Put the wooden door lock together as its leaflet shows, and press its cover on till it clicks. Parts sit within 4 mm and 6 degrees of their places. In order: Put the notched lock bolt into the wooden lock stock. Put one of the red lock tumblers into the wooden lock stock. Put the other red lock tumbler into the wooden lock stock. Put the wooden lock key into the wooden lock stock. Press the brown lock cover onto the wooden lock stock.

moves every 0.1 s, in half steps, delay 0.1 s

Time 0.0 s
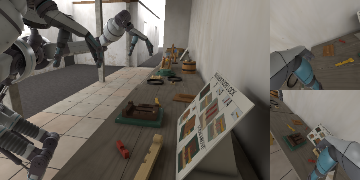C517 R450522404500600500599500516119t521486652i530630654m506630655e361543342 L509529552499600500401499484119t522514652i530370654m506370654e424518636

hold
R500496500 L500494500e505512495
R498482500e507492503 L498482500e511522485
R498466500e511480502 L498466500e514520477
R500452500e511466502 L500450500e515508473
R498452500500500500500e511462502 L498450500e513504471
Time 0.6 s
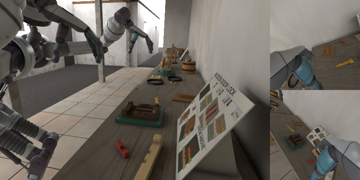C517 R450517404501600500599499516119t521486652i530630654m506630655e362541343 L509523552500600499401500484119t522514652i530370654m506370654e425521634

R500446500e508456500 L500446500e511494473
R500454500e504460501 L500456500e506488478
R500458500e502462502 L500460500e504484481
R500458500e500460502 L500458500e502482481
R500454500e500456500 L500454500e504482479
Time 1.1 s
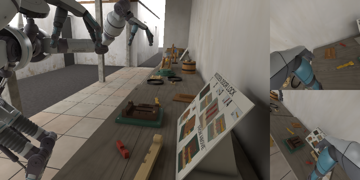C517 R450504404501600500599499516119t521486652i530630654m506630655e364530343 L509511552500600499401500484119t522514652i530370654m506370654e428519627

R500456500e502460502 L500458500e504484477
R502458502e502462502 L502462500e503488475
R502468502e503470504 L502470502e501494475
R502484502e503486504 L502488500e503512475
R502498500e505500503 L502502500e504520481
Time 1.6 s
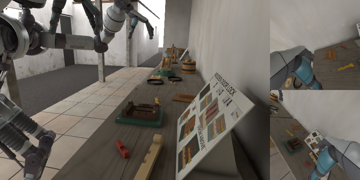C517 R450494404501600500599499516119t521486652i530630654m506630655e365519343 L509501552500600500401500484119t522514652i530370654m506370654e428515621

hold
hold
hold
hold
B503499500
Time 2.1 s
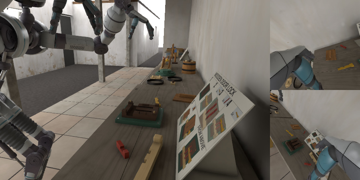C517 R450494404501600500599499516119t521486652i530630654m506630655e365520344 L509502552500600500401500484119t522514652i530370654m506370654e429518619

B512495500
B524490500
B537484499
B548479499
B556476499
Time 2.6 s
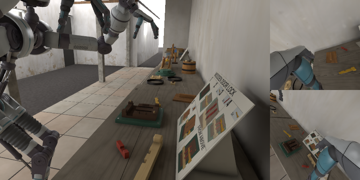C517 R461493401501600500599499516119t521486652i530630654m506630655e374520341 L520501549500600500401500484119t522514652i530370654m506370654e438518617

B559475500
B560475500
B557476499
B551478499
B542482499
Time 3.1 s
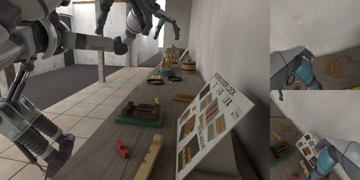C517 R494494393501600500599500516119t521486652i530630654m506630655e405520333 L553502541499600500401499484119t522514652i530370654m506370654e470518609

B531487500
B519492500
hold
hold
hold
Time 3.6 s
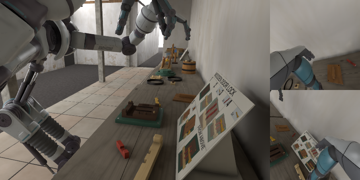C517 R506494389500600500599500516119t521486652i530630654m506630655e420519329 L566502537499600500401499484119t522514652i530370654m506370654e485518604

hold
hold
hold
hold
hold
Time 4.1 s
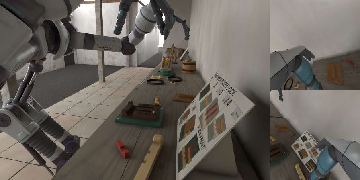C517 R505494390501600500599500516119t521486652i530630654m506630655e420520329 L565502537499600500401499484119t522514652i530370654m506370654e484518605

hold
hold
hold
Li499500500m500504500
Li497500500m500529496
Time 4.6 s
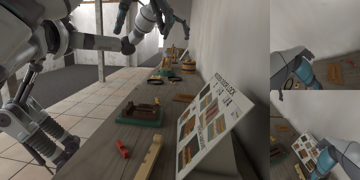C517 R505494390501600500599499516119t521486652i530630654m506630655e420520329 L565501537500600500401500484119t522514652i530370654m506370654e485518605

Li494500499m501561476
Li493500499m502563452
Lm502541448
Lm502517467
Lm501505488
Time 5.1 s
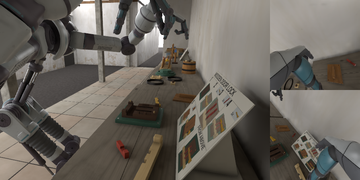C517 R505494390501600500599499516119t521486652i530630654m506630655e420520329 L565501537500600500401500484087t522514652i522371653m508442603e485518605

Lm500502493
hold
hold
Ri499500500m500498500
Ri497500500m500476498
Ri494500500m500446482
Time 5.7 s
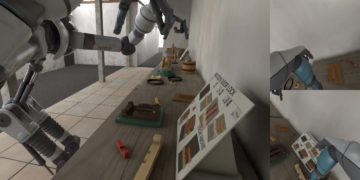C517 R505494390501600500599499516119t521486652i530630654m506630654e420520329 L565501537500600500401500484086t522514652i522371653m508445593e485518605

Ri493500499m502433454
Rm503451448
Rm502479463
hold
Rm500498492
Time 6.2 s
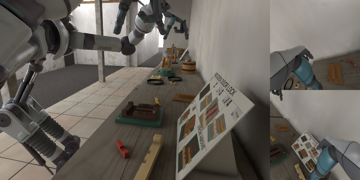C517 R505494390501600500599499516084t521486652i522626654m508555602e420520329 L565501537500600500401500484086t522514652i522371653m508445593e485518605

Rm500500494
hold
hold
Re489490496
Re485486495
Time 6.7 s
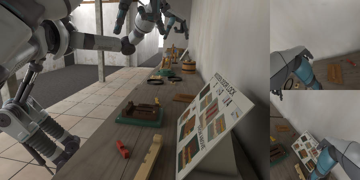C517 R505494390501600500599499516084t521486652i522625654m508555593e420520329 L565501537500600500401500484086t522514652i522371653m508445593e485518605

Re485486495
Re487486496
Re487486496
Re487486496
R500500498e487490496
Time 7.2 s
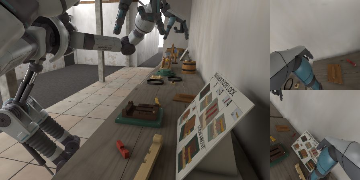C517 R505494390501600500599499516084t521486652i522625654m508555593e416516328 L565501537500600500401500484086t522514652i522371653m508445593e485518605

Re489488498
Re487490496
hold
Re489488498
hold
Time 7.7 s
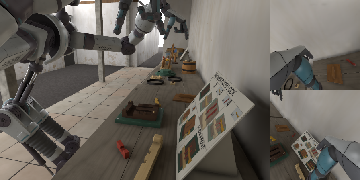C517 R505494390501600500599499516084t521486652i522625654m508555593e413513327 L565501537500600500401500484086t522514652i522371653m508445593e485518605

Re489486498
hold
Re487488496
hold
Re491490498
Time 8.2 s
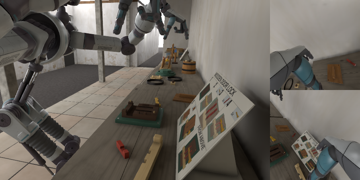C517 R505494390501600500599499516084t521486652i522625654m508555593e410511327 L565501537500600500401500484086t522514652i522371653m508445593e485518605

hold
R500500500e487488496
Re489488498
hold
Re493494497
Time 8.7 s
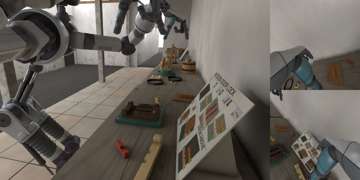C517 R505494390501600500599499516084t521486652i522625654m508555593e408508326 L565501537500600500401500484086t522514652i522371653m508445593e485518605

hold
R500500500e491486498
Re491486498
hold
Re491492498
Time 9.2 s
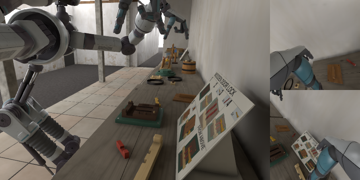C517 R505494390501600500599499516084t521486652i522625654m508555593e406505326 L565501537500600500401500484086t522514652i522371653m508445593e485518605

hold
Re489486498 Le500498500
hold
R500500498e490488500 Le502500500
Re490486502
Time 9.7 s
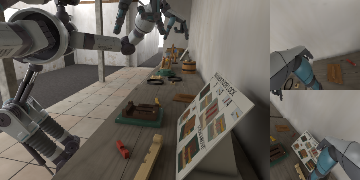C517 R505494390500600500599500516084t521486652i522625654m508555593e404503326 L565502537500600500401500484086t522514652i522371653m508445593e484518605

hold
Re490488500 Le500500500
hold
Re488486500
Re488486500
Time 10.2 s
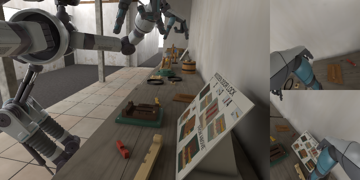C517 R505494390500600500599500516084t521486652i522625654m508555593e402500326 L565501537500600500401500484086t522514652i522371653m508445593e485518605

hold
hold
R500498500
hold
hold
hold
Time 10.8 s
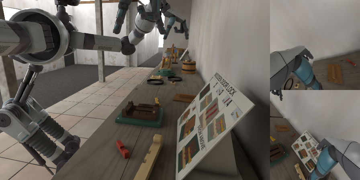C517 R505494390501600500599499516084t521486652i522625654m508555593e400498326 L565501537500600500401500484086t522514652i522371653m508445593e485518605

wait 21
R501522496498504500500t500501500i499498500 L509516486502508500500t500499500i500508502e497494507
R504548489498510500500t500504501i499495500e477512498 L521536471504518499500t500495501i500512502e496492509
R506584480500516500500t500508501i500493500e465530499 L535564450506532499500t500492501i500514501e500510498
R509608474500520500500t500510501i500494499e461546498 L548584433508544498500t500490501i500512500
R511628471500524500500t500511500i500494498e453544501 L556602422510550498500t500490500i500510500e505528483
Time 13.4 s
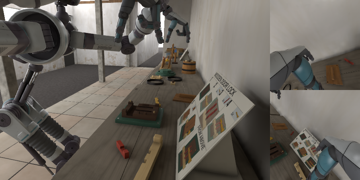C517 R506503388500600500600500510076t522490653i521618656m508555593e396501325 L568508532500600503400500496075t522509653i522383655m508445593e484517605

R513630471500524498500t500510500i500494499 L557602419509552496500t499490500i499510500e510546459
R511630471500524498500t500510500i500492500e454526503 L556598422507552495500t499490500i499511500e511550453
R509632472500524500500t500511500i500490500e464528505 L553606420507552495500t500489500i500511500
R510630469500524498500t500511500i500489500e470518504 L556602424507550493500t500488500i500511500e503524475
R510630469500524498500t500512500i500489500e478514502 L556604422507552493500t501488500i501511500e509540445
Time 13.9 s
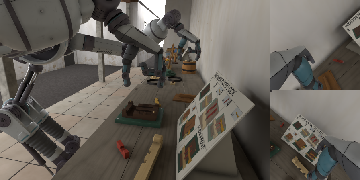C517 R509536380500600500599500489053t522507653i522606655m508555593e386510326 L582533513505599510408500540050t521493653i521400654m508445593e487527595

R508632470500526498500t499511500i500489500e488518502 L556602424505552493500t500489500i501511500e511548433
R511630471500526498500t500510500i500495500 L555604418504552491500t500490500i501511500e512544426
R510630469498524500500t500508500i500495500 L556604422504552489500t500490500i500504500
R511620471498522500500t501507499i501490499m500500499e514512499 L552604424504550489500t500490500i500504500
R508594478500518498500t500498500i500499500m501500500e513520502 L543610438502542491500t500499500i500501500
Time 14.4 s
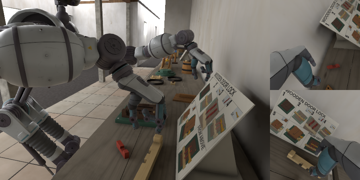C517 R512569373500600500594500467031t521523653i522593655m508555593e384512326 L597559493516598511436502577026t521476653i523415655m508445593e491535578

R505562485500512498500t500499500i500501500 L531612453500532492500t501493499i502511498m500500498
R501530494t500500501m500500501 L517596474501518494500t501500500i500501500m501500500
L507568493t500496500m500500501
R500498500t500501500 L502534500t500495500i500502500m500500501
Lt501481496i503518495m500500497
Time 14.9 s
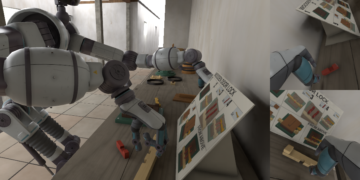C517 R513584370500600500591500459028t522525653i522591655m509555593e386515326 L604583483523597509456503590018t522470653i523418654m509446593e491542565

L500500498t500499500i500499500m500501500
Lt499504501m500500501
R500504500 Li498488503
R505516505500502500500
R509532513
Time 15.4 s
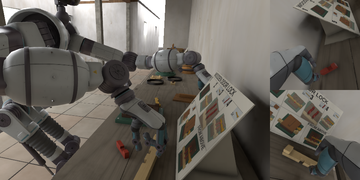C517 R513584370500600500591500459028t522525653i522591655m508555593e386515326 L604585483523597508456503590014t521466653i523418654m508446593e490543565

R511540516
R509540516502500500500
R506530511
R504520507
hold
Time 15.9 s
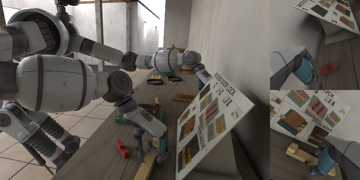C517 R515593373500600501591500458028t522525653i522591655m508555593e392514326 L604585483523597508456503590016t521467653i523417655m508446593e490544565

hold
R500500500
hold
Rt500501500i500499500
Rt500505500i500496500
hold
Ri500496500
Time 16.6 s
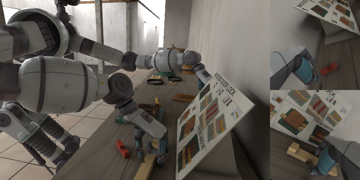C517 R515594373500600501591500458026t522526653i522590655m508554593e393514326 L604585483523597508456503590016t521467653i523417655m508446593e490544565

Rt500504500i501496500
Rt500504500i501496500
Ri500496500
Rt500499500i500496500
Ri500496500
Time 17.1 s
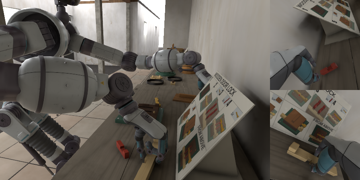C517 R515594373500600501591500458017t522532653i523584655m508554593e393514326 L604585483523597508456503590016t521467653i523417655m508446593e490544565

Ri500496500
Ri501495500
Ri501495500
Rt500507499i501495499m500500499
Rt501514497i501490497m500499496
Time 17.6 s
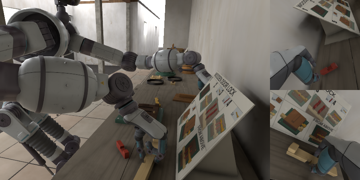C517 R515594373500600501591500458017t522530653i524579655m508554593e393514326 L604585483523597508456503590016t521467653i523417655m508446593e490544565

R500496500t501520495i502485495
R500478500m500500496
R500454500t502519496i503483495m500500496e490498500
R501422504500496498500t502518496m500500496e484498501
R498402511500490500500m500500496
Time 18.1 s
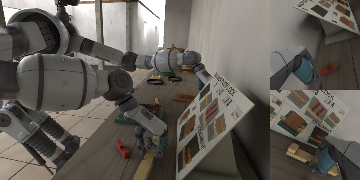C517 R515590373500600501591500458013t521533653i524578655m509554588e392514326 L604585483523597508456503590016t521467653i523417655m508446593e490544565

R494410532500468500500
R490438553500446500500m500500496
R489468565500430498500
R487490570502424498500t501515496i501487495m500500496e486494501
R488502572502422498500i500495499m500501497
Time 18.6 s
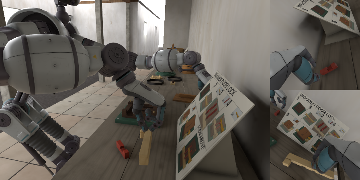C517 R513571383501600500600499490000t523547650i526564651m509554582e386515327 L604585483523597508456503590016t521467653i523417655m508446593e490543565

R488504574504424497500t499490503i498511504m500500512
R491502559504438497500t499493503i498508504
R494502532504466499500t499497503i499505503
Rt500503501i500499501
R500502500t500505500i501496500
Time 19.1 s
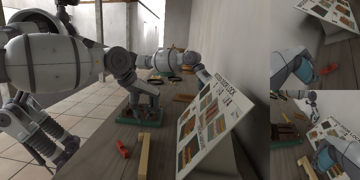C517 R511571398503600501590496544002t521541653i524572655m509554592e387513326 L604585483523597508456503590016t521467653i523417655m508446593e490544565

R500500500500500500500t500505500i501495500
Rt499500500i500498500
R499500504496494499500t500495500i499507500
R497500507491488496500t500491500i498512500
R494500511484478491500t500489500i498514500
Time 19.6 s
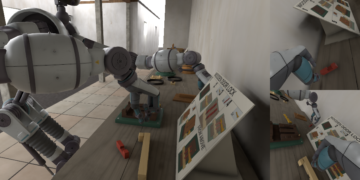C517 R511571398504600501589496546000t521545653i525569655m509554593e388513326 L604585483523597508456503590016t521467653i523417655m508446593e490544565

R493502514477466486500t500488500i498512500
R489502518474458483500t500488500i499511500
R487502519473456479500t500491500i499509500
R487502517475456476500
R487504517476456474500e476496501
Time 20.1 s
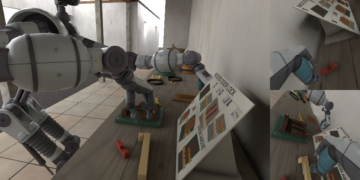C517 R509571401519597485571497570023t521528653i522588655m509554593e387513326 L604585483523597508456503590016t521467653i523417655m508446593e490544565

R487506515478458474500
R486506513480458471500
R486504513484456469500e455520509
R486506513486456468500e449530510
R488518511490458469500
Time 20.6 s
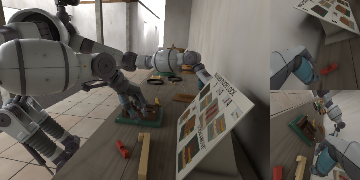C517 R507572405550584480538499592027t521526653i522591655m509554593e379515327 L604585483523597508456503590016t521467653i523417655m508446593e490544565

R487536509492460471500
R491548506494472479500
R496548503498486490500
R500534500
hold
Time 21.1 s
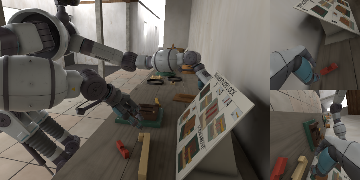C517 R505580407570570492512500599027t521526653i522591655m509554593e372517329 L604585483523597508456503590016t521467653i523417655m508446593e490544565

R500504500
hold
hold
hold
R502516500498500500500e502508500
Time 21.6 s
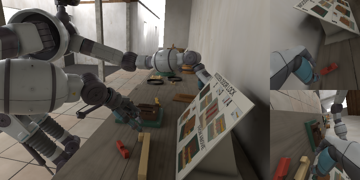C517 R505582407570571493511499599027t521526653i522591655m509554593e372517329 L604585483523597508456503590016t521467653i523417655m508446593e491544565

R504532499e502524502
R504548499
R502554500500500498500
R500546500
R500534500
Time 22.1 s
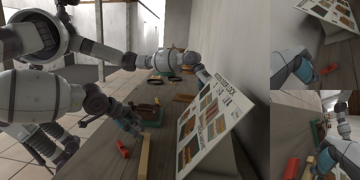C517 R506592407571570492511500599027t521526653i522591655m509554593e374520329 L604585483523597508456503590016t521467653i523417655m508446593e490543565

R500518500
hold
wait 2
Rt500504500i500495500
Rt500505500i500494500
Rt500505500i500494500
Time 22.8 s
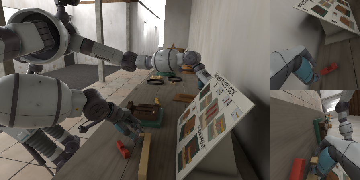C517 R506595407571570492511500599026t521526653i522590655m509554593e376520328 L604585483523597508456503590016t521467653i523417655m508446593e490543565

Rt500504500i501493500
Rt500504500i501494500
Ri501493500
Rt500504500i501494500
Rt500504500i500498500
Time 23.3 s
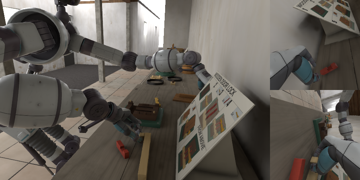C517 R506595407571570492511500599014t521533653i523580655m509554593e376520328 L604585483523597508456503590016t521467653i523417655m508446593e490543565

Rt500501500i500497499
Rt501506499i501492498m500500498
Rt501510497i502488496m500499496
Rt501511497i502487496
R500498500501500504500t501513497i502487497m500500496
R504494499502500510500i502488497m500500496
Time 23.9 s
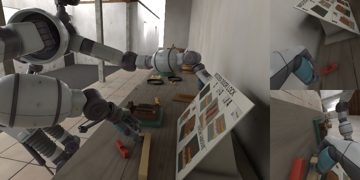C517 R506595407571570492511500599011t521534653i524576655m509554590e376520328 L604585483523597508456503590016t521467653i523417655m508446593e490543565

R510490498502500518500m500500496
R516486497504500528500m500500496
R518482498503500534500
R520482498503500538500t501512497m500500496
R520482498503502538500
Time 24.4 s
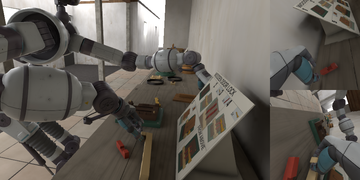C517 R508593407557582494511500599011t522534653i524576655m509554584e384517327 L604585483523597508456503590016t521467653i523417655m508446593e490543565

R522484498505502538500m500500496
R522486498505500538500
R524488497503500538500m500501498
R526490497503500538500
R528492496503500538500
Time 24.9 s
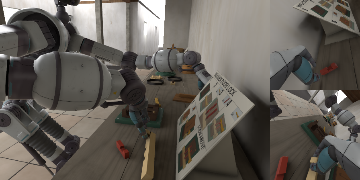C517 R512590406526596497511500599011t522534653i524576655m509554579e404511326 L604585483523597508456503590016t521467653i523417655m508446593e490543565

R526494497503500536500
R526496497503500536500
R524500497503500538500
R526502497503500538500
R526504497503500536500e585480530
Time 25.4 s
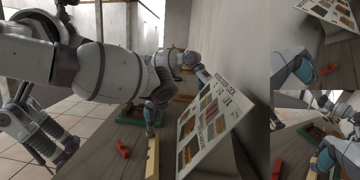C517 R517588405493600501511500599011t522534653i524576655m509555579e427502330 L604585483523597508456503590016t521467653i523417655m508446593e490543565

R526508497503500536500
R522510498502500532500
R518508496502500522500
R508508498500500512500
hold
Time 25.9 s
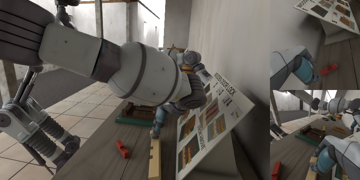C517 R522588405465594504511500599011t522534653i524576655m509555579e446498337 L604585483523597508456503590016t521467653i523417655m508446593e491544565

hold
hold
R498506498500500500500
hold
hold
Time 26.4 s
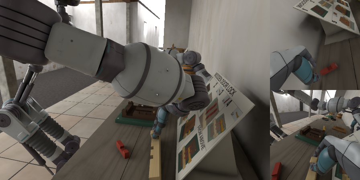C517 R522588405463593504512500599011t522534653i524576655m509555579e448498338 L604585483523597508456503590016t521467653i523417655m508446593e491544565

Rt500506499i500494499
Rt499500500i500499500
Rt500499500i500501500
hold
Rt500499500i500501500
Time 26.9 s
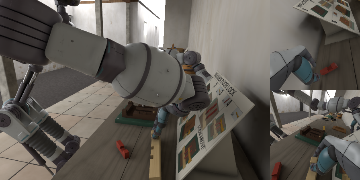C517 R522589405463593504512500599014t522532653i524577655m509555579e448498338 L604585483523597508456503590016t521467653i523417655m508446593e491544565

Rt500499500
Rt500495500i499505500m500500501
Rt500492500i498512499m500498504
Rt500492500i498513499m500499509
Rt500496500i499508500
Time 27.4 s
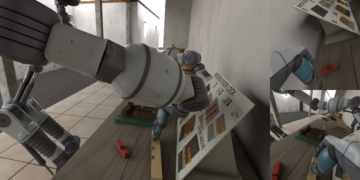C517 R522589405463593504512500599023t521526653i522586655m509554581e448498338 L604585483523597508456503590016t521467653i523417655m508446593e491544565

Rt500499500m500500508
Rt500501500m500501506
hold
hold
R500494500
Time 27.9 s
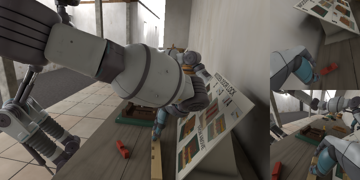C517 R522589405463593504511500599028t521525653i522591655m509554592e448498338 L604585483523597508456503590016t521467653i523417655m508446593e491544565

R500480500
R500462502
R502444502
R502442500
R500454500
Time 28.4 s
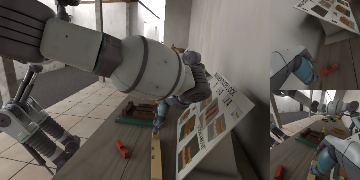C517 R522580405464593504511500599028t521525653i522591655m509554592e446497337 L604585483523597508456503590016t521467653i523417655m508446593e491544565

R498474500
R500488500
hold
hold
hold
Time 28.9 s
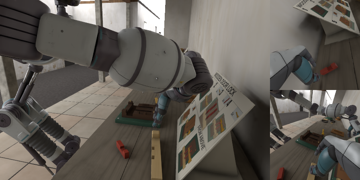C517 R522575405463593504511500599028t521525653i522591655m509554592e444496336 L604585483523597508456503590016t521467653i523417655m508446593e491544565

R499488494500508498500
R497476486499520496500
R496478470498542490500
R492490459495560487500
R490498451493570483500
R490498451491574484500e362560470
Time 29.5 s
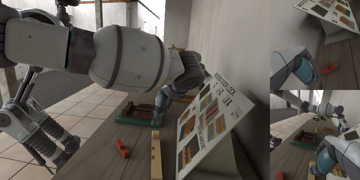C517 R522572400470595511537501593028t521525653i522591655m509554592e429501330 L604585483523597508456503590016t521467653i523417655m508446593e491544565

R491498453489574484500
R491500453487574486500
R493500454485574487500
R493500456484574489500
R493498456482574491500
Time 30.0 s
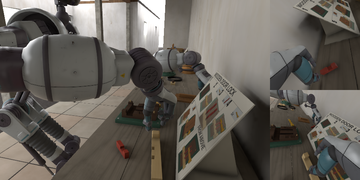C517 R521572388491599514586501551028t521525653i522591655m509554592e398514326 L604585483523597508456503590016t521467653i523417655m508446593e490544565

R494502458482574493500e460504502
R498520460483570495500
R499542465483560497500
R500554478487538498500
R498552490494516499500
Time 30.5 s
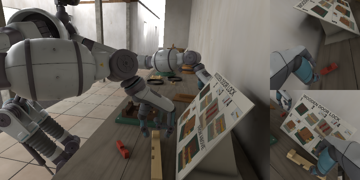C517 R520576377500600503600500492028t521525653i522591655m509554592e390516326 L604584483523597508456503590016t521467653i523417655m508446593e490543565

R499534496
hold
hold
R498500500
hold
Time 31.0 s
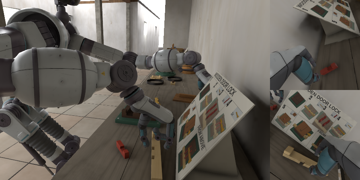C517 R520583376501600501599499485028t521525653i522591655m509554592e391516326 L604585483523597508456503590016t521467653i523417655m508446593e490543565

hold
R501518506
R503534514
R504544518
R504542518
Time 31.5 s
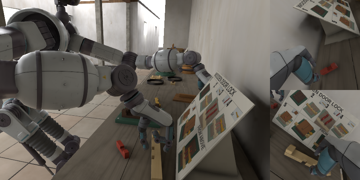C517 R520588378500600500599500485028t521525653i522591655m509554592e392516326 L604585483523597508456503590016t521467653i523417655m508446593e490543565

R502532512
R502520508
R501510504
hold
hold
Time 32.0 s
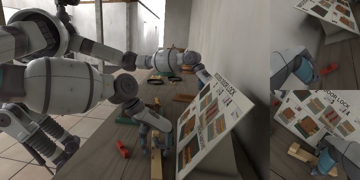C517 R520594380500600500599500485028t521525653i522591655m509554592e396515326 L604585483523597508456503590016t521467653i523417655m508446593e490543565

hold
Rt500504500i501495500
Rt500505500i501493500
Rt500505500i501493500
Rt500504500i500494500
Rt500504500i501494500
Rt500504500i501494500
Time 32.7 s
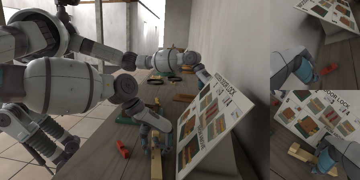C517 R520594380501600500599500485019t522530653i523583655m509554592e396515326 L604585483523597508456503590016t521467653i523417655m508446593e490543565

Rt500504500i500498500
Rt500503499i500495499
Rt500510498i501489497m500500497
R500500500t501516496i502482495m500499496
R500488500t502518495i503482494
R500468500t502519495i503481494m500500496e494494499
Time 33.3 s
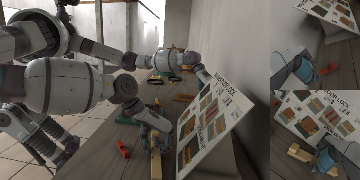C517 R520594380500600500599500485014t521533653i523579655m509554590e396515326 L604585483523597508456503590016t521467653i523417655m508446593e490543565

R500438502500498500500m500500496
R499410506500494502500m500500496
R496404521500480500500m500500496
R488422543500456500500
R483452560500438498500m500500496
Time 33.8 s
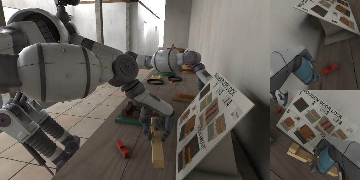C517 R520577382500600500600500491013t521533653i523578655m509554584e393515326 L604585483523597508456503590016t521467653i523417655m508446593e490543565

R483478569502428498500
R482494573502424498500m500501497e512486498
R482500573504422499500
R482502575504422499500
R484500573504424499500
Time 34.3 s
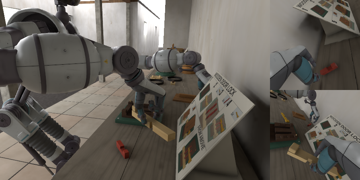C517 R515571399502600501586498550014t521533653i523578655m509555580e394514326 L604585483523597508456503590016t521467653i523417655m508446593e490544565

R482502573504424499500
R482502573504424501500
R482500575504424501500
R482502575504422501500
R482502575504422501500
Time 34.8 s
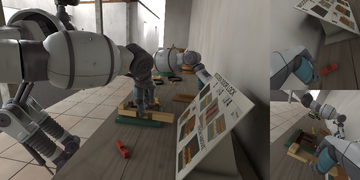C517 R510571417502600504536495593014t521533653i523578655m509555579e410509327 L604585483523597508456503590016t521467653i523417655m508446593e490544565

R484500575505424503500
R484500575505424503500
R482502575505422503500e627454544
R482502575503422504500e629462554
R482502575503424504500e629468564
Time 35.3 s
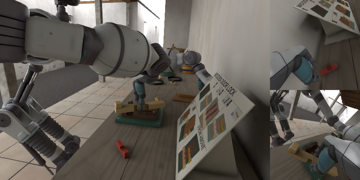C517 R506571436498600507469492595014t521533653i523578655m509555579e439496334 L604585483523597508456503590016t521467653i523417655m508446593e491544565

R485500576503424504500
R483502577503424504500
R482504575501426504500
R484506573501428504500
R487516558500442502500
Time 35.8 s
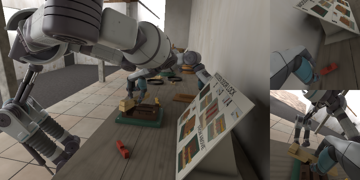C517 R500572455491599506417489555014t521533653i523578655m509555579e471488354 L604585483523597508456503590016t521467653i523417655m508446593e490544565

R492532532500466502500
R494532511e523514524
R496518499500498500500e505514503
R500502498
hold
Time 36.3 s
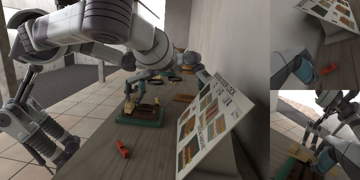C517 R498577463488599503405488529014t521533653i523578655m509555579e484489366 L604585483523597508456503590016t521467653i523417655m508446593e491544565

hold
hold
hold
R498512498
R498522500498502498500
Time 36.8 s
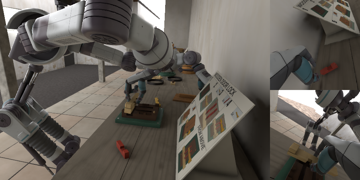C517 R498577463488599503405488529014t521533653i523578655m509555579e484489366 L604585483523597508456503590016t521467653i523417655m508446593e491544565

R498526500
R500518502
R502510500
R504504499
R502502500498500492500
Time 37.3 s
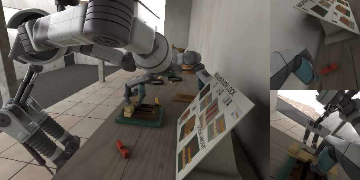C517 R498582463489599502405489530014t521533653i523578655m509555579e485491367 L604585483523597508456503590016t521467653i523417655m508446593e491544565

R496504503497500486500
R492506502496500482500
R492508502497500484500
R496504501498500490500
hold
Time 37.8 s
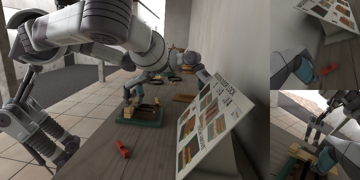C517 R498584463499600500405499530013t521533653i523578655m509555579e484489366 L604585483523597508456503590016t521467653i523417655m508446593e491544565

R500502500
hold
Rt502514497i502486496m500501499
R500504498t501505499i501495499m500500499
Rt500499500i500501500m500499500
Rm500499501
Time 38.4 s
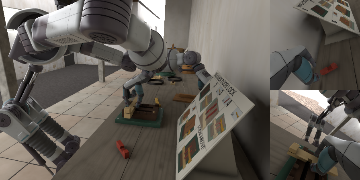C517 R498584463501600500405501530015t522532653i523578655m509556579e483489366 L604585483523597508456503590016t521467653i523417655m508446593e491544565

Ri500501500
R500500498t500500499i500502500
R500494498t500498500i499504500
R500478498t500494500i499510500m500500504
R499460496500504500500i499510500m500500507
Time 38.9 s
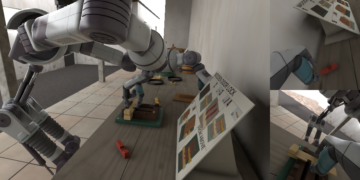C517 R498583463501600500405501530017t521530653i523581655m509555580e483489365 L604585483523597508456503590016t521467653i523417655m508446593e491544565

R498446478500524500500t500497500i499507500m500499509
R495446454500544500500m499500508
R491464433500560500500t500501500m499500506
R489486423500568500500i500499500m500500503
R490498420500572500500i500499500m500500502
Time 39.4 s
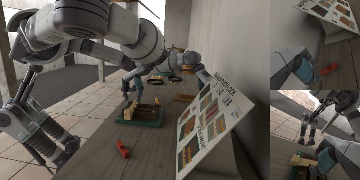C517 R497572455501600499416501555027t521526653i522591655m508554591e469486352 L604585483523597508456503590016t521467653i523417655m508446593e491544565

R493500422500574500500
R491500422500574500500
R491500422500572500500
R491500422502572500500
R491502422500572500500e348574463
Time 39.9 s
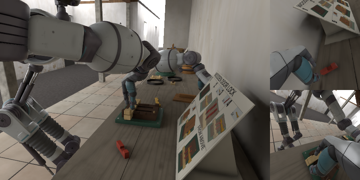C517 R495572435500600499467501594026t521526653i522590655m508554592e432498332 L604585483523597508456503590016t521467653i523417655m508446593e491544565

R491502422500572500500e353566476
R491500422500572498500
R490500420500574498500
R491498422500574498500
R491498422498572500500
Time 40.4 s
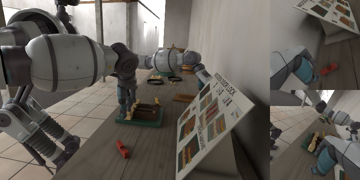C517 R492572415500600500531500595026t521526653i522590655m508554592e395516326 L604585483523597508456503590016t521467653i523417655m508446593e490544565

R491500422498572500500e393532517
R493500422498572498500e400524520
R491504424498572498500e409524522
R491524433498564498500e427522523
R493548442498554498500e443518520
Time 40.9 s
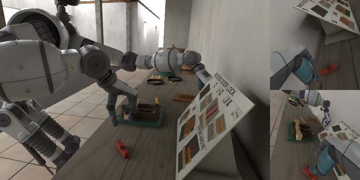C517 R490572395500600500583500556026t521526653i522590655m508554592e367525331 L604584483523597508456503590016t521467653i523417655m508446593e490544565

R497556466498532498500e470510512
R500550488e489504504
R500530500498502500500
hold
hold
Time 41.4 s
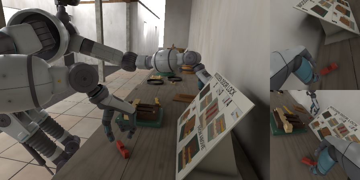C517 R489583387500600500594500533026t521526653i522590655m508554592e359528334 L604585483523597508456503590016t521467653i523417655m508446593e490544565

hold
L494518499500502502500
L487534498
L485546495
L487542494
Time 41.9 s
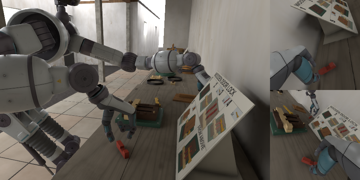C517 R489583387500600500594500533026t521526653i522590655m508554592e360528334 L603588483522597508456502590016t521467653i523417655m508446593e490545565

L491532494
L493520495
hold
hold
hold
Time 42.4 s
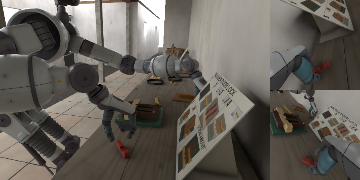C517 R489583387500600500594500533026t521526653i522590655m508554592e360528334 L601595481522597508456502590016t521467653i523417655m508446593e488550565

hold
Lt500497500i500502500
L500500500t500494500i500505500
Lt500494500
Lt500495500i500505500
Lt500495500i501505500
Lt500496500i501505500
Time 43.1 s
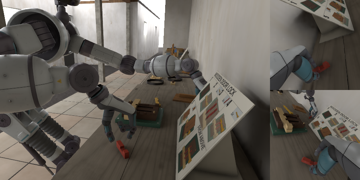C517 R489583387500600500594500533026t521526653i522590655m508554592e360528334 L601595481522597508456502590007t521461653i523422655m508446593e488550565

Lt500495500i501505500
Lt500498499i500502499
Lt501494498i501506498m500500498
Lt501490496i501510496m500501496
L500498500t501489497i502511497
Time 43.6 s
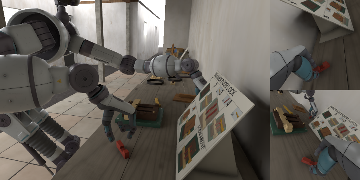C517 R489583387500600500594500533026t521526653i522590655m508554592e360528334 L601595481522597508456502590003t521458653i524425655m508445593e488550565

L500480500i502511497m500500496
L500456500m500500496
R500500500 L498424500m500500496
L492406500500496500500t501489497m500500496e514458518
L473402495502478500500
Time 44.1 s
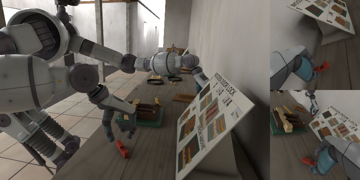C517 R489583387500600500594500533026t521526653i522590655m508554592e360528334 L601587481523597508456502590001t521458653i525426655m509446586e489547566

L449418490502458500500m500500496
L428452486504442501500
L417480484506432501500m500500496
L413500483506428501500
L413502483506426501500m500499498
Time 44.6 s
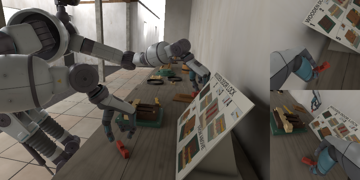C517 R489583387500600500594500533026t521526653i522590655m508554592e360528334 L587570479517597519426500567001t521457653i525426655m509446581e489543573

L411502483507424503500
L409502481507424503500
L409502481507424505500e510496437
L413502481507426507500e519466443
L428500486507438507500e524446458
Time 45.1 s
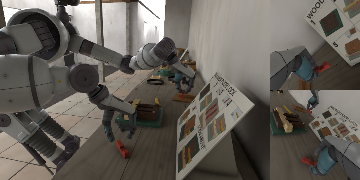C517 R489583387500600500594500533026t521526653i522590655m508554592e360528334 L563570476500596528400498507001t521457653i525426655m509445579e489548563

L442500487505452505500e533408481
L451502489503460505500e536374497
L454498493503460505500e533354493
L443500491502452508500e526348476
L431500489502440510500e517354462
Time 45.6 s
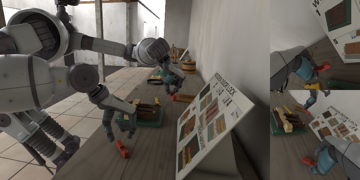C517 R489583387500600500594500533026t521526653i522590655m508554592e360527334 L547570473486595528407497464001t521457653i525426655m509445579e497524558

L420498489500432510500e509372451
L415498491500428510500e501396453
L411498491500426508500e497424464
L411498491500424508500e497454474
L413510491498426511500t502490497m500499500e499492494
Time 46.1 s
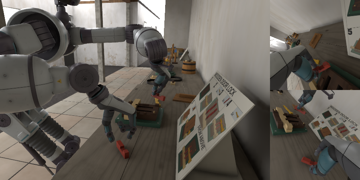C517 R489583387500600500594500533026t521526653i522590655m508554592e360527334 L526570471469594514443493418001t521457653i525426655m509445579e499495548

L419520492496430511500e502524510
L442534493498450509500
L471542496499476506500
L491534496
hold
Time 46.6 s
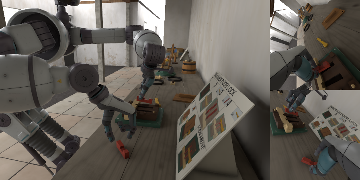C517 R489583387500600500594500533026t521526653i522590655m508554592e360528334 L509576468463593495488490401002t522457653i525426655m509444579e499498549

L500502498
hold
hold
hold
L498496502502500498500
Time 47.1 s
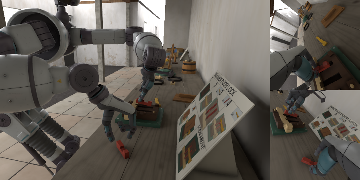C517 R489583387500600500594500533026t521526653i522590655m508554592e360528334 L509578468462592495488490401002t522457653i525426655m509444579e499500549

L496496503503500495500
L496504503503500495500
L498516500
L500520500
L500516502
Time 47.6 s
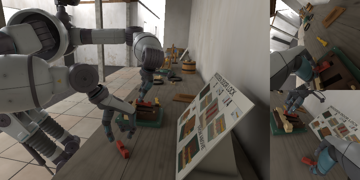C517 R489583387500600500594500533026t521526653i522590655m508554592e360528334 L508580469464593496488492401002t522457653i525426655m509444579e499500548

L501508504500498500500
L501502506500496500500
L503500505502494500500
L501500506502494500500
L498502502501498496500
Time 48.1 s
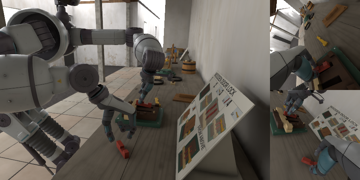C517 R489583387500600500594500533026t521526653i522590655m508554592e360528334 L509581470464593496491492401002t522457653i525426655m509444579e499501549

L496504499500500492500
L493506495502500487500
L491506496504498487500e500510498
L493504497506502489500e499518496
L496506499508504490500
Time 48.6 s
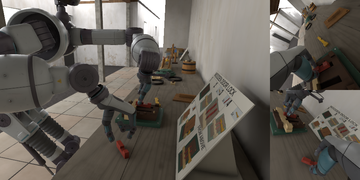C517 R489583387500600500594500533026t521526653i522590655m508554592e360528334 L508583469472596497492495400002t522457653i525426655m509444579e499501549

L495508495513502491500
L492512491519500492500e498482449
L496510493513500493500e498478460
L499502496505500497500
hold
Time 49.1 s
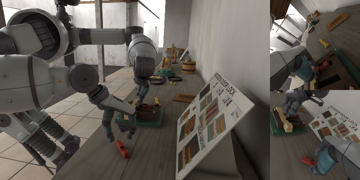C517 R489583387500600500594500533026t521526653i522590655m508554592e360527334 L507585468479597508490506401002t522457653i525426655m509444579e499500541

hold
R502518508502498498500t500502500i500498500 L500502500t502492498i501508497
R501534514t500505500i501494500 L500504498t501497499i500503499
R499544516 Lt500501500i500499500
R495540517t500504500i500495500
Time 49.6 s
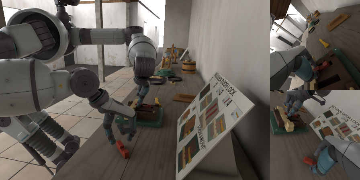C517 R490588389501600500594499534021t521529653i523587655m508554592e360528334 L507585468479597508490506401003t522458653i524426655m509444579e498500541

R494532513i500497499 Lt500501500i500499500
R498520509t501506499i501493499m500500498 Lt500501500
R499510504t500501500i500499500m500501501 L500496500t500503500i500497500
Rt500503500i500497500m500501500 L500494500t500508500i499493500m500501503
Rt499498501i499503501m500500502 L500494500t500506500i499494500m500501504
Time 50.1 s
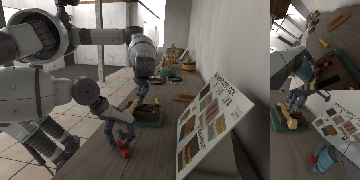C517 R489594391501600500594499534014t522534653i523581654m508554592e361529334 L507585468479597508490506401007t522461653i524423655m509444579e498500541

Rm500500501 Lm500500507
Li499499500m500500507
Ri500501500 Lm500500504
Rt500504500i500496500 Lt500502500i499499500m500500503
Rt500507500i501493500 Lt500505501i499496500m500500503
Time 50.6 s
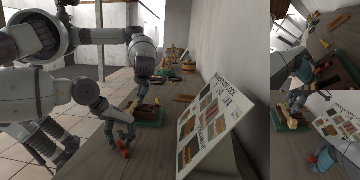C517 R489594391501600500594499534016t521533654i523583655m508554593e360529334 L507584469479597508490506401014t521466653i523417655m509445587e498500541

Lt500508500i499492499
Rt500506500i501493500 Lt500507500i499494500m500500503
Rt500506500i501493500 Lm500500502
Rt500506500i501493500 Li500499500m500500502
Rt500503499i500496499
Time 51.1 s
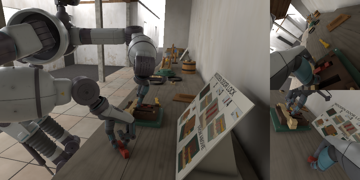C517 R489594391501600500594499534003t521541654i524574656m508554593e360529334 L507584468479597508490506401026t521474653i522410655m509445591e498500541

Rt501507497i501492497m500500497
Rt501512495i502488495m500499496
Rt501513496
Rt501513496i502488496m500500496 L500496500
Rm500500496 L500480500e500478498
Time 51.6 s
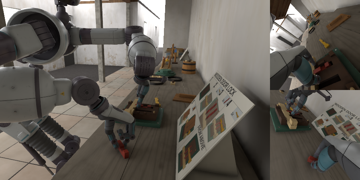C517 R489594391501600500594499534001t521542653i524573655m509554590e360529334 L507584468479597508490506401026t521474653i522410655m509445592e498500541

R500496500m500500496 L503462504500504498500e498458502
R500476500m500500496 L511446514499520494500e498444519
R500450502 L522442530496536491500e498452543
R501418504500498500500m500500496 L531460545493550485500e500476571
R505398513500496502500 L537484552491558484500e497472586
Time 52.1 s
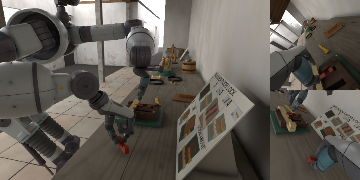C517 R489587391501600501594499534001t521542653i524573655m509554584e360529334 L510573472485598509473505404026t521474653i522410655m509445592e498490545

R515404546501484504500t502512497m500500496 L540500555488562482500e489438586
R526426580500470508500 L542498555486564482500e480424592
R536460609500460510500m500501498 L542500555485564487500e477454611
R539486625498454513500e665434467 L542500555484562489500e476490633
R540500629498454513500e675424479 L540502557482558491500
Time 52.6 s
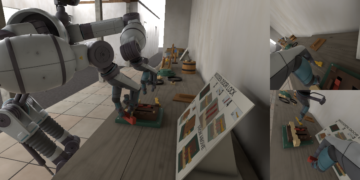C517 R493569409496600500584503554002t521542653i524573655m509555579e378522328 L521572486502600502427503432026t521474653i522410655m509445592e495478569

R537500625498454511500e677424497 L540500555482556491500
R534502618498456511500 L537502552482554493500
R532498610498458509500 L536498548481552496500
R532502608498460509500 L536508548481550498500e441522626
R532508610497462507500 L536530546483544497500e449532602
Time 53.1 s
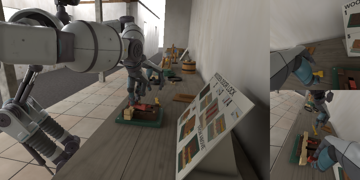C517 R502569439488599493556513582002t521542653i524573655m509555579e423502329 L531572497504599486403500474026t521474653i522410655m509445592e484479602

R529518606497462507500e653432570 L530554539485538499500e459546580
R521532573497474507500 L519562525488526500500e475550550
R513538536500488502500 L513550512
R499536506 L500536500
R497516495 L497514496500500500500
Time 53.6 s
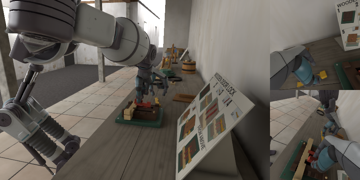C517 R507576458485598487535518592002t521542653i524573655m509555579e456488343 L536584504500597476400499498026t521474653i522410655m509445592e476488619

hold
hold
hold
hold
R497500496502500498500
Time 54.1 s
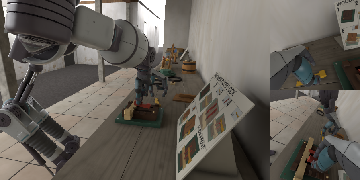C517 R507577457485598488535517592002t521542653i524573655m509555579e456489343 L536585504500597477400499498026t521474653i522410655m509445592e476490619

R495500493501500494500
R495508495
R498516498
R500520500
R502516502
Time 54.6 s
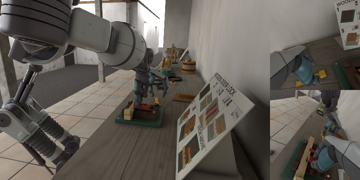C517 R506579456488599488536515592002t521542653i524573655m509555579e454490342 L535585504500597477400499498026t521474653i522410655m509445592e476490619

R500510502500498500500
R499504504502496500500
R501500506502494502500
R501500506500494500500
R500502502501498496500 L502500500
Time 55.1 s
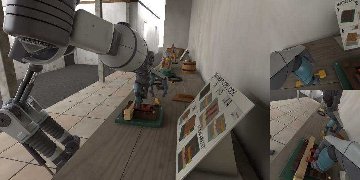C517 R506580457488599489533515593002t522542653i524573655m509555579e455490342 L535585504500597477400499498026t521474653i522410655m509445592e476490619

R496506499502500491500
R493506495502500489500
R489506496502498487500
R491504498506500487500
R494504499508504490500
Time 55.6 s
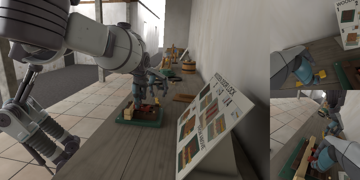C517 R505582457497599490533511594002t522542653i524573655m509555579e453491341 L536585504500597477400499498026t521474653i522410655m509445592e476490619

R495508495515504491500
R494512491516500491500
R495510493513500493500
hold
hold
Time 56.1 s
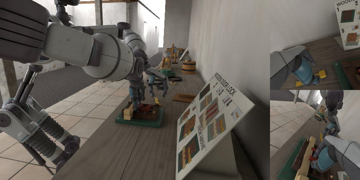C517 R504584456503600501535498594002t521542653i524573655m509555579e443496336 L536585504500597477400499498026t521474653i522410655m509445592e476490619

hold
hold
R500502498t501509497i501490497m500501500 L499514496
Rt500503499i500497499m500501500 L498528492498500502500
R502504500t500499500i500501500m500499500 L500542488
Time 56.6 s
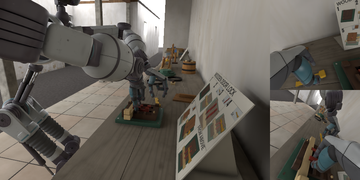C517 R504584456503600501535498594002t521542653i524573655m509556579e443497336 L535586503499597477400499498026t521474653i522410655m509445592e477490619

Rm500499500 L501548485e513530485
Rt500499500i500501500 L500546488e513526483
R500502500t500499500i500501500 L500536490
R500500500t500497500i499504500 L500522492
R500496500t500493500i499508500m500500502 L499512496
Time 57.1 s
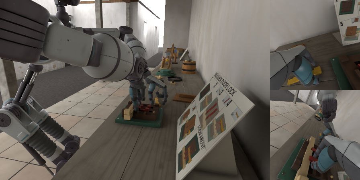C517 R504584456503600501535498594005t521540653i524575655m509555579e443497336 L535597500498597476400498498026t521474653i522410655m509445592e479497615

Rt500491500i499510500m500500505
Rt500495500i499506500m500497507 L500502500
Rt500499500i500501500m500499508
Rm500501506
Rm500501503 Lt500498500i500501500
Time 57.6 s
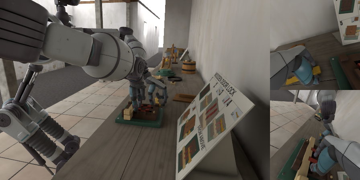C517 R504583456503600501535498594015t521533653i523583655m509553587e443496336 L535598500499597476400498498026t521474653i522410654m509445592e480499615

Rt500501500m500500503 Lt500495500i500504500
Rm500500503
Lt500495500i500504500
Rm500501502 Lt500496500i501504500
Lt500496500i501504500
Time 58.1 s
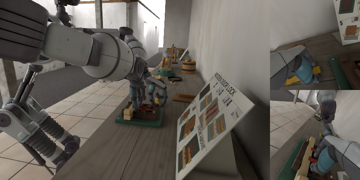C517 R504583456503600501535498594015t521534653i523583655m509554592e443496336 L535598500499597476400498498020t522470653i522414655m509445592e480499615

Lt500496500i501504500
Lt500495500i500504500
Lt500495500i500504500
Lt500496499i500502499
Lt500490498i501508498m500501498
Lt501484496i502515496m500501496
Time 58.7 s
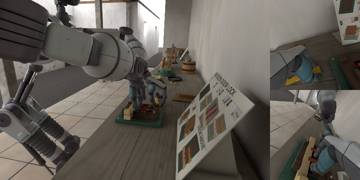C517 R504583456503600501535498594015t521534653i523583655m509554592e443496336 L535597500498597476400498498015t522467654i523418655m509445592e480499615

R500496500 L500498500t501483495i502516496
R500478498 L500478500t501481495i502516496m500500496
R502456491 L500452500t501485496i502514496m500500496e495466505
R507440462 L498418498t501487497i502513497m500500496e493440504
R510438427 L494398489500502500500t500493498i501508498m500500496e491428504
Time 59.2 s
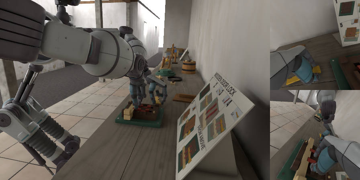C517 R505579456503600501535498594015t521534653i523583655m509554592e441496335 L536593500499597476400498498013t521465653i523419655m509446587e479496615

R513452393 L479402457500504502500t500492498m500500496e504432479
R518468374 L464424420501508506500t501490498i502511498m500500496e523446451
R520482365 L454460391502510508500t502487497i502512497m500500497e541468420
R522486365 L449490378502510508500t501489498i501510498m500499497e549486407
R523480371 L446498374501512506500t501491498i501508498e548494395
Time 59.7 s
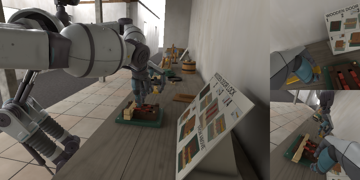C517 R508568430504600501535497594015t521534653i523583655m509554592e417506328 L529573486495597476400495502013t521466653i523419655m509446581e482482607

R519482378498500502500 L442500375502512508500t501489498i501510498m500499499e545502389
R514486405 L442500375502512508500t501488497i502512497e540506386
R509490435e484502499 L442502373502512508500t501486497i502514496e537506387
R506496468e494496499 L445508376501510506500t502484496i503516495e528508386
R502500489 L449514390499510506500t502482496i503517495e522516396
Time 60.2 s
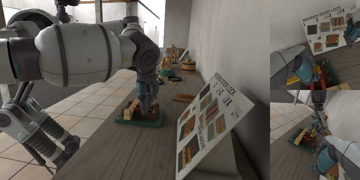C517 R513563403503600502535497594015t521534653i523583655m509554592e405512326 L514573454486597479401489512014t521466653i523419655m509445579e494482579

L465530427t502482495e515524430
L486538468
L497530495
Lt501488497i501512497
L502500502t501493498i500507498m500499499
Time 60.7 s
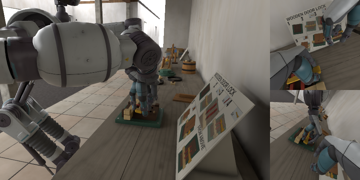C517 R513563402503600501535498594015t521534653i523583655m509554592e405512326 L507580437483596480402486517013t521465653i524419655m509445579e497487563

hold
hold
hold
L500498502504500497500
L503498504505500497500
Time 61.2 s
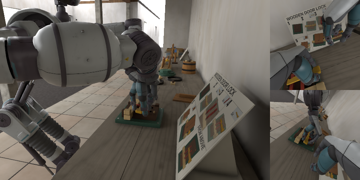C517 R513563402503600501535498594015t521534653i523583655m509554592e405512326 L507580437483596479402486517015t521466653i523419655m509444578e497487563

L500506502
L500518502502498500500
L500522502
L502518502
L506510499
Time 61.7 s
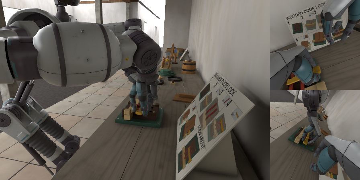C517 R513563402503600501535498594015t521534653i523583655m509554592e405512326 L507582438484597482402487516015t521466653i523418655m509444578e497488561

L506506499
L502504500499500496500
L496506501498500492500e500496500
L495506503498500490500
L496504503498500492500
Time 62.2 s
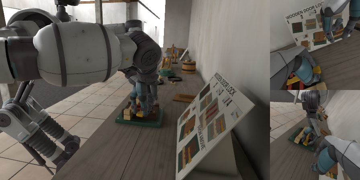C517 R513563402503600501535498594015t521534653i523583655m509554592e405512326 L508584438487597481402490516015t522466653i523419654m509444578e498489561

L498506500499500496500
L500502500
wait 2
L500500500t501494499i501506499
L500502498t500498500i500502500
L502502498t500501500i500499500
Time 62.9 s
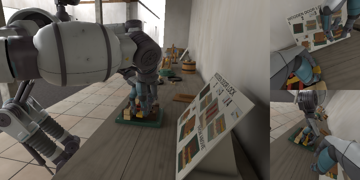C517 R513563402503600501535498594015t521534653i523583655m509554592e405511326 L508585438491598480401494516015t522466653i523418655m509444578e498490561

L504500499
L508494498t500501500i500499500
L510486498t500501500i500499500
L508470498t500503500i499497500
L507456505500504500500t500505500i499495500m500501504e494464513
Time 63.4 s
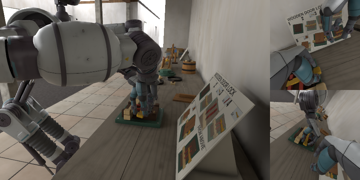C517 R513563402503600501535498594015t521534653i523583655m509554592e405511326 L509584438490598481401493516019t521469653i523417655m509444578e498489561

L525446526502514500500t500504500i499495500m500501507
L549446553504528497500m500500507
L573462577504540497500m500500507e477464600
Re502494500 L583486591505546497500m500500507e473472601
L588498595505548497500m500500503e473480589
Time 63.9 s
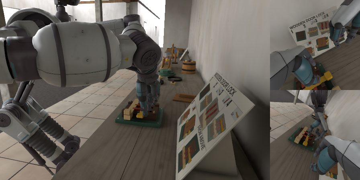C517 R513563402503600501535498594015t521534653i523583655m509554592e405512326 L518573447489598485406494533025t521473653i522411655m509444586e494480574

L585502591504548497500m500500503e474484575
L582496582503544495500e475472558
L573498577503542495500e481488547
L568498574503540495500m500500502
L568502574501538496500e491566557
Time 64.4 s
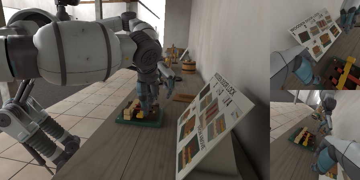C517 R513563402503600501535498594015t521534653i523583655m509554592e405511326 L538572470488599493426496567025t521474653i522411655m509445591e488474591

L570500574501538496500m500501502e491608565
L573502581501540496500e492616553
L576502585503544495500
L581498588503548493500
L581500590501550494500
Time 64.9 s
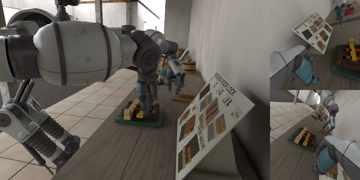C517 R513563402503600501535498594015t521534653i523583655m509554592e405511326 L557572490490600498454497589025t521474653i522411655m509446593e486496604

L584502595501550494500e508552480
L586502595500550492500e518536460
L585500591500548492500e525524442
L578502584501546494500e530516427
L570508576503542493500e535510411
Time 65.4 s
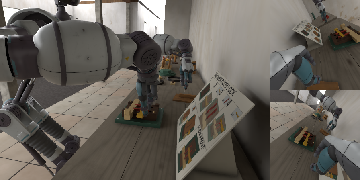C517 R513563402503600501535498594015t521534653i523583655m509554592e405511326 L578572514496600500496500600025t521474653i522411655m509446593e489510598

L559526560503534495500e530512404
L546544548503526495500e531516398
Re500506500 L531558533504520497500e522522404
L518552517
L507542503
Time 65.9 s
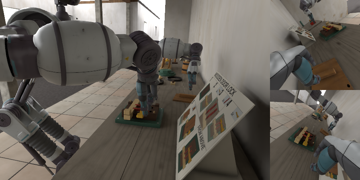C517 R513563402503600501535498594015t521534653i523583655m509554592e405511326 L592580530500600499524501597025t521474653i522411655m509446593e495514575

L502518500
hold
hold
hold
hold
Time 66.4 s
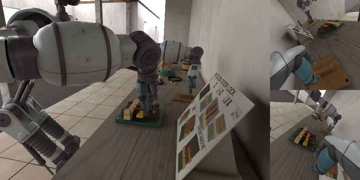C517 R513563402503600501535498594015t521534653i523583655m509554592e405512326 L593585530500600501525499597025t521474653i522411655m509446593e496517571

hold
L494514501t500498500i500502500
L488530502t500499500
L487540505t501495499i501505499m500500498
L487536505t500499500i500502500m499500500
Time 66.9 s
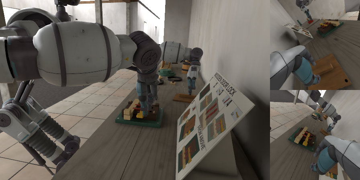C517 R513563402503600501535498594015t521534653i523583655m509554592e405512326 L592588530500600501525499597023t521472653i522412655m509446593e495519573

L490528502t500498500i500502500
L492516502t500494499i501506499m500500498
L496506501t500501500i500501500m500499500
Lt500501500i500499500m500500501
hold
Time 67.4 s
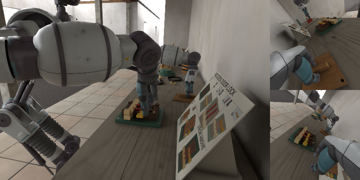C517 R513563402503600501535498594015t521534653i523583655m509554592e405512326 L589594531500600501525499597015t522468652i523418654m509446591e494522577

hold
Lt500499500i500501500
Lt500496500i500504500
hold
Lt500496500i500504500
Lt500497500i501504500
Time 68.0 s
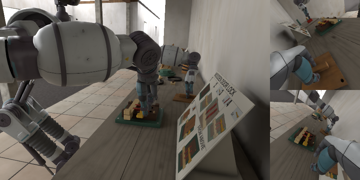C517 R513563402503600501535498594015t521534653i523583655m509554592e405512326 L589594531500600501525499597014t522467653i523418655m508446593e494522577

Lt500497500
Li500504500
Lt500497500i500504500
Lt500497500i500501500
Lt500497500i500499500
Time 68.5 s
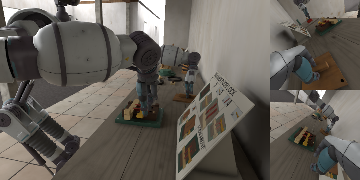C517 R513563402503600501535498594015t521534653i523583655m509554592e405512326 L589594531500600501525499597008t522463653i523422655m508446593e494522577

Lt500499499i501503499m500500499
Lt500494499i501509498m500500497
Lt501489497i502515496m500501496
Lt501488497m500500496
L500496500t501487496i502513496m500500496
L500478500m500500496
L500454500m500500496e503472514
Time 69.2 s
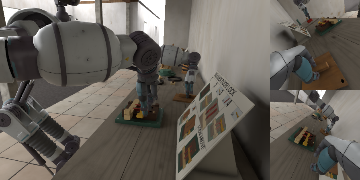C517 R513563402503600501535498594015t521534653i523583655m509554592e405512326 L589594531500600501525499597006t522462653i524425654m508446588e494522577

L498420498m500500496e503454524
L493398493e498448533
L471398475m500500496e489452555
L444418454498498500500e482462573
R500500500 L419452432498496500500m500499497e473478581
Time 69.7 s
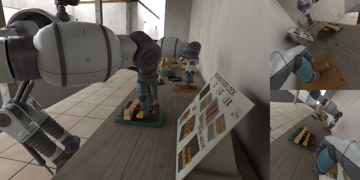C517 R513563402503600501535498594015t521534653i523583655m509554592e405512326 L587575529500600501525499597006t522462653i524425654m509446583e493512585

L405482421498494500500e474492573
L399498412498494502500m500499498e476502556
L399500412498494502500e483500540
L398500410498494500500e486496531
L397500412e490494522
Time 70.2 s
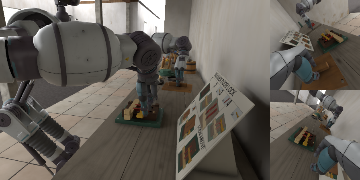C517 R513563402503600501535498594015t521534653i523583655m509554592e405512326 L564569509500600502520498598007t522462653i524425654m509445579e487508602

L397500410498496500500e494492511
L399500412498494502500e498490502
L398500410498494502500e503486495
L399502412498494500500e507484486
L398502410498496500500e510482480
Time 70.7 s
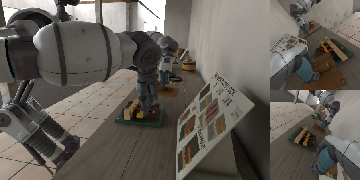C517 R513563402503600501535498594015t521534653i523583655m509554592e405512326 L538569486500600502516498599007t522462653i524425654m509445579e486505604

L399498412498496500500e513478473
L399506414498496500500e516480466
L411510422498494500500e515482464
L440522447e512496469
L473534475e507514484
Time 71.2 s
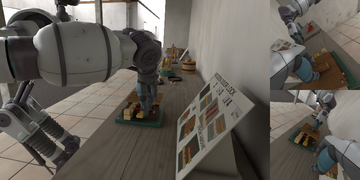C517 R513563402503600501535498594015t521534653i523583655m509554592e405512326 L513570464501600502511498599007t522462653i524425654m509445579e489499596

L495528495e502518498
Le500510500
hold
hold
hold
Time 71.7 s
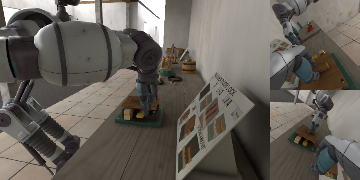C517 R513563402503600501535498594015t521534653i523583655m509554592e405511326 L509575461500600501511499599007t522462653i524425654m509445579e490501594

hold
L502506502498500502500
L505512503497500505500
L504514501497502505500
L502510500
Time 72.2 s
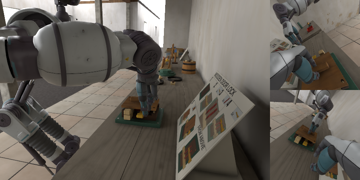C517 R513563402503600501535498594015t521534653i523583655m509554592e405511326 L509576461499600500511500599007t522462653i524425654m509445579e490503595

L500508500
L498508500
L498508500
L500506500
L500504500t502487497
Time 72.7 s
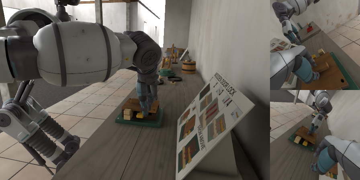C517 R513563402503600501535498594015t521534653i523583655m509554592e405511326 L510579461498600499512501599007t522462653i524425654m509445579e490506595

hold
hold
L500506500
L500514500e500502500
L500520500e500504500
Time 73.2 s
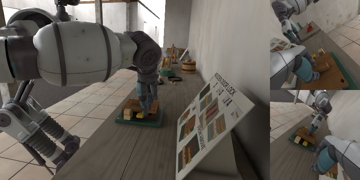C517 R513563402503600501535498594015t521534653i523583655m509554592e405511326 L510580461498600499512501599006t522461653i524425654m509445579e490506595

L500524502
L500528502
L500532502
L500532502
hold
L500522502
L500510502
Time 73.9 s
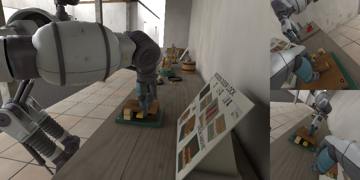C517 R512563402503600501535498594015t521534653i523583655m509554592e405511326 L510580461498600499511501599006t522461653i524425654m509445579e490506594

L500502502
L500494500
L498492500
L498492500
hold
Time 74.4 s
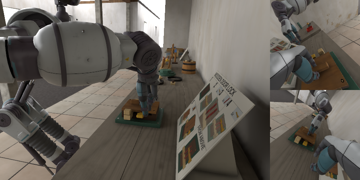C517 R513563402503600501535498594015t521534653i523583655m509554592e405512326 L510580461498600499512501599007t522461653i524424655m509445579e490506594

hold
L500496500t500494498i501507498
Lt500499500i500500501
Lt500501500i500499500
hold
L500498500t500501500i500499499
L500492500
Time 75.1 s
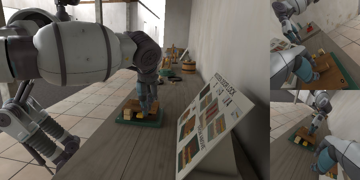C517 R513563402503600501535498594015t521534653i523583655m509554592e405511326 L510579461498600499512501599009t521463653i524422655m509445579e490506595

L498472500t500505500i499495500m500500501e500478502
L498450502t500508500i498491500m500500502e499466504
L492422502t500511500i498489500m500502509e496452511
L482402504t500511500i498488500m500501511e494444511
L463398509t500511500i499489500m500501509e489440518
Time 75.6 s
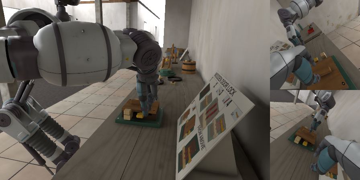C517 R513563402503600501535498594015t521534653i523583655m509554592e405512326 L509567461498600499511501599023t521473653i522412655m509446584e490500596

L447406513t500508500i499492500m500499506e484438524
L447430513
L459454510i500498500
L477482507
hold
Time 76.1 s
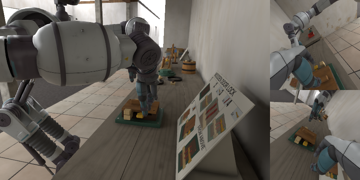C517 R513563402503600501535498594015t521534653i523583655m509554592e405511326 L498548464498600499511501599038t521482653i521402655m509446592e487487601

hold
hold
hold
hold
hold
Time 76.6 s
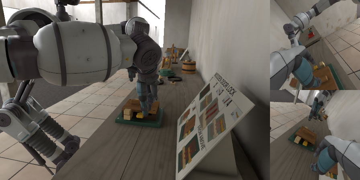C517 R513563402503600501535498594015t521534653i523583655m509554592e405511326 L497548464498600499511501599038t521482653i521402655m509446592e486486601

hold
hold
hold
hold
hold
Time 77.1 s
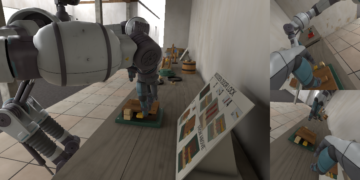C517 R513563402503600501535498594015t521534653i523583655m509554592e405511326 L497548464498600499511501599038t521482653i521402655m509446592e486486601

hold
hold
hold
hold
hold
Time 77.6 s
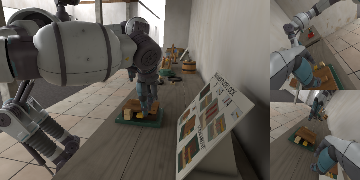C517 R513563402503600501535498594015t521534653i523583655m509554592e405511326 L497548464498600499511501599038t521482653i521402655m509446592e486486601

done
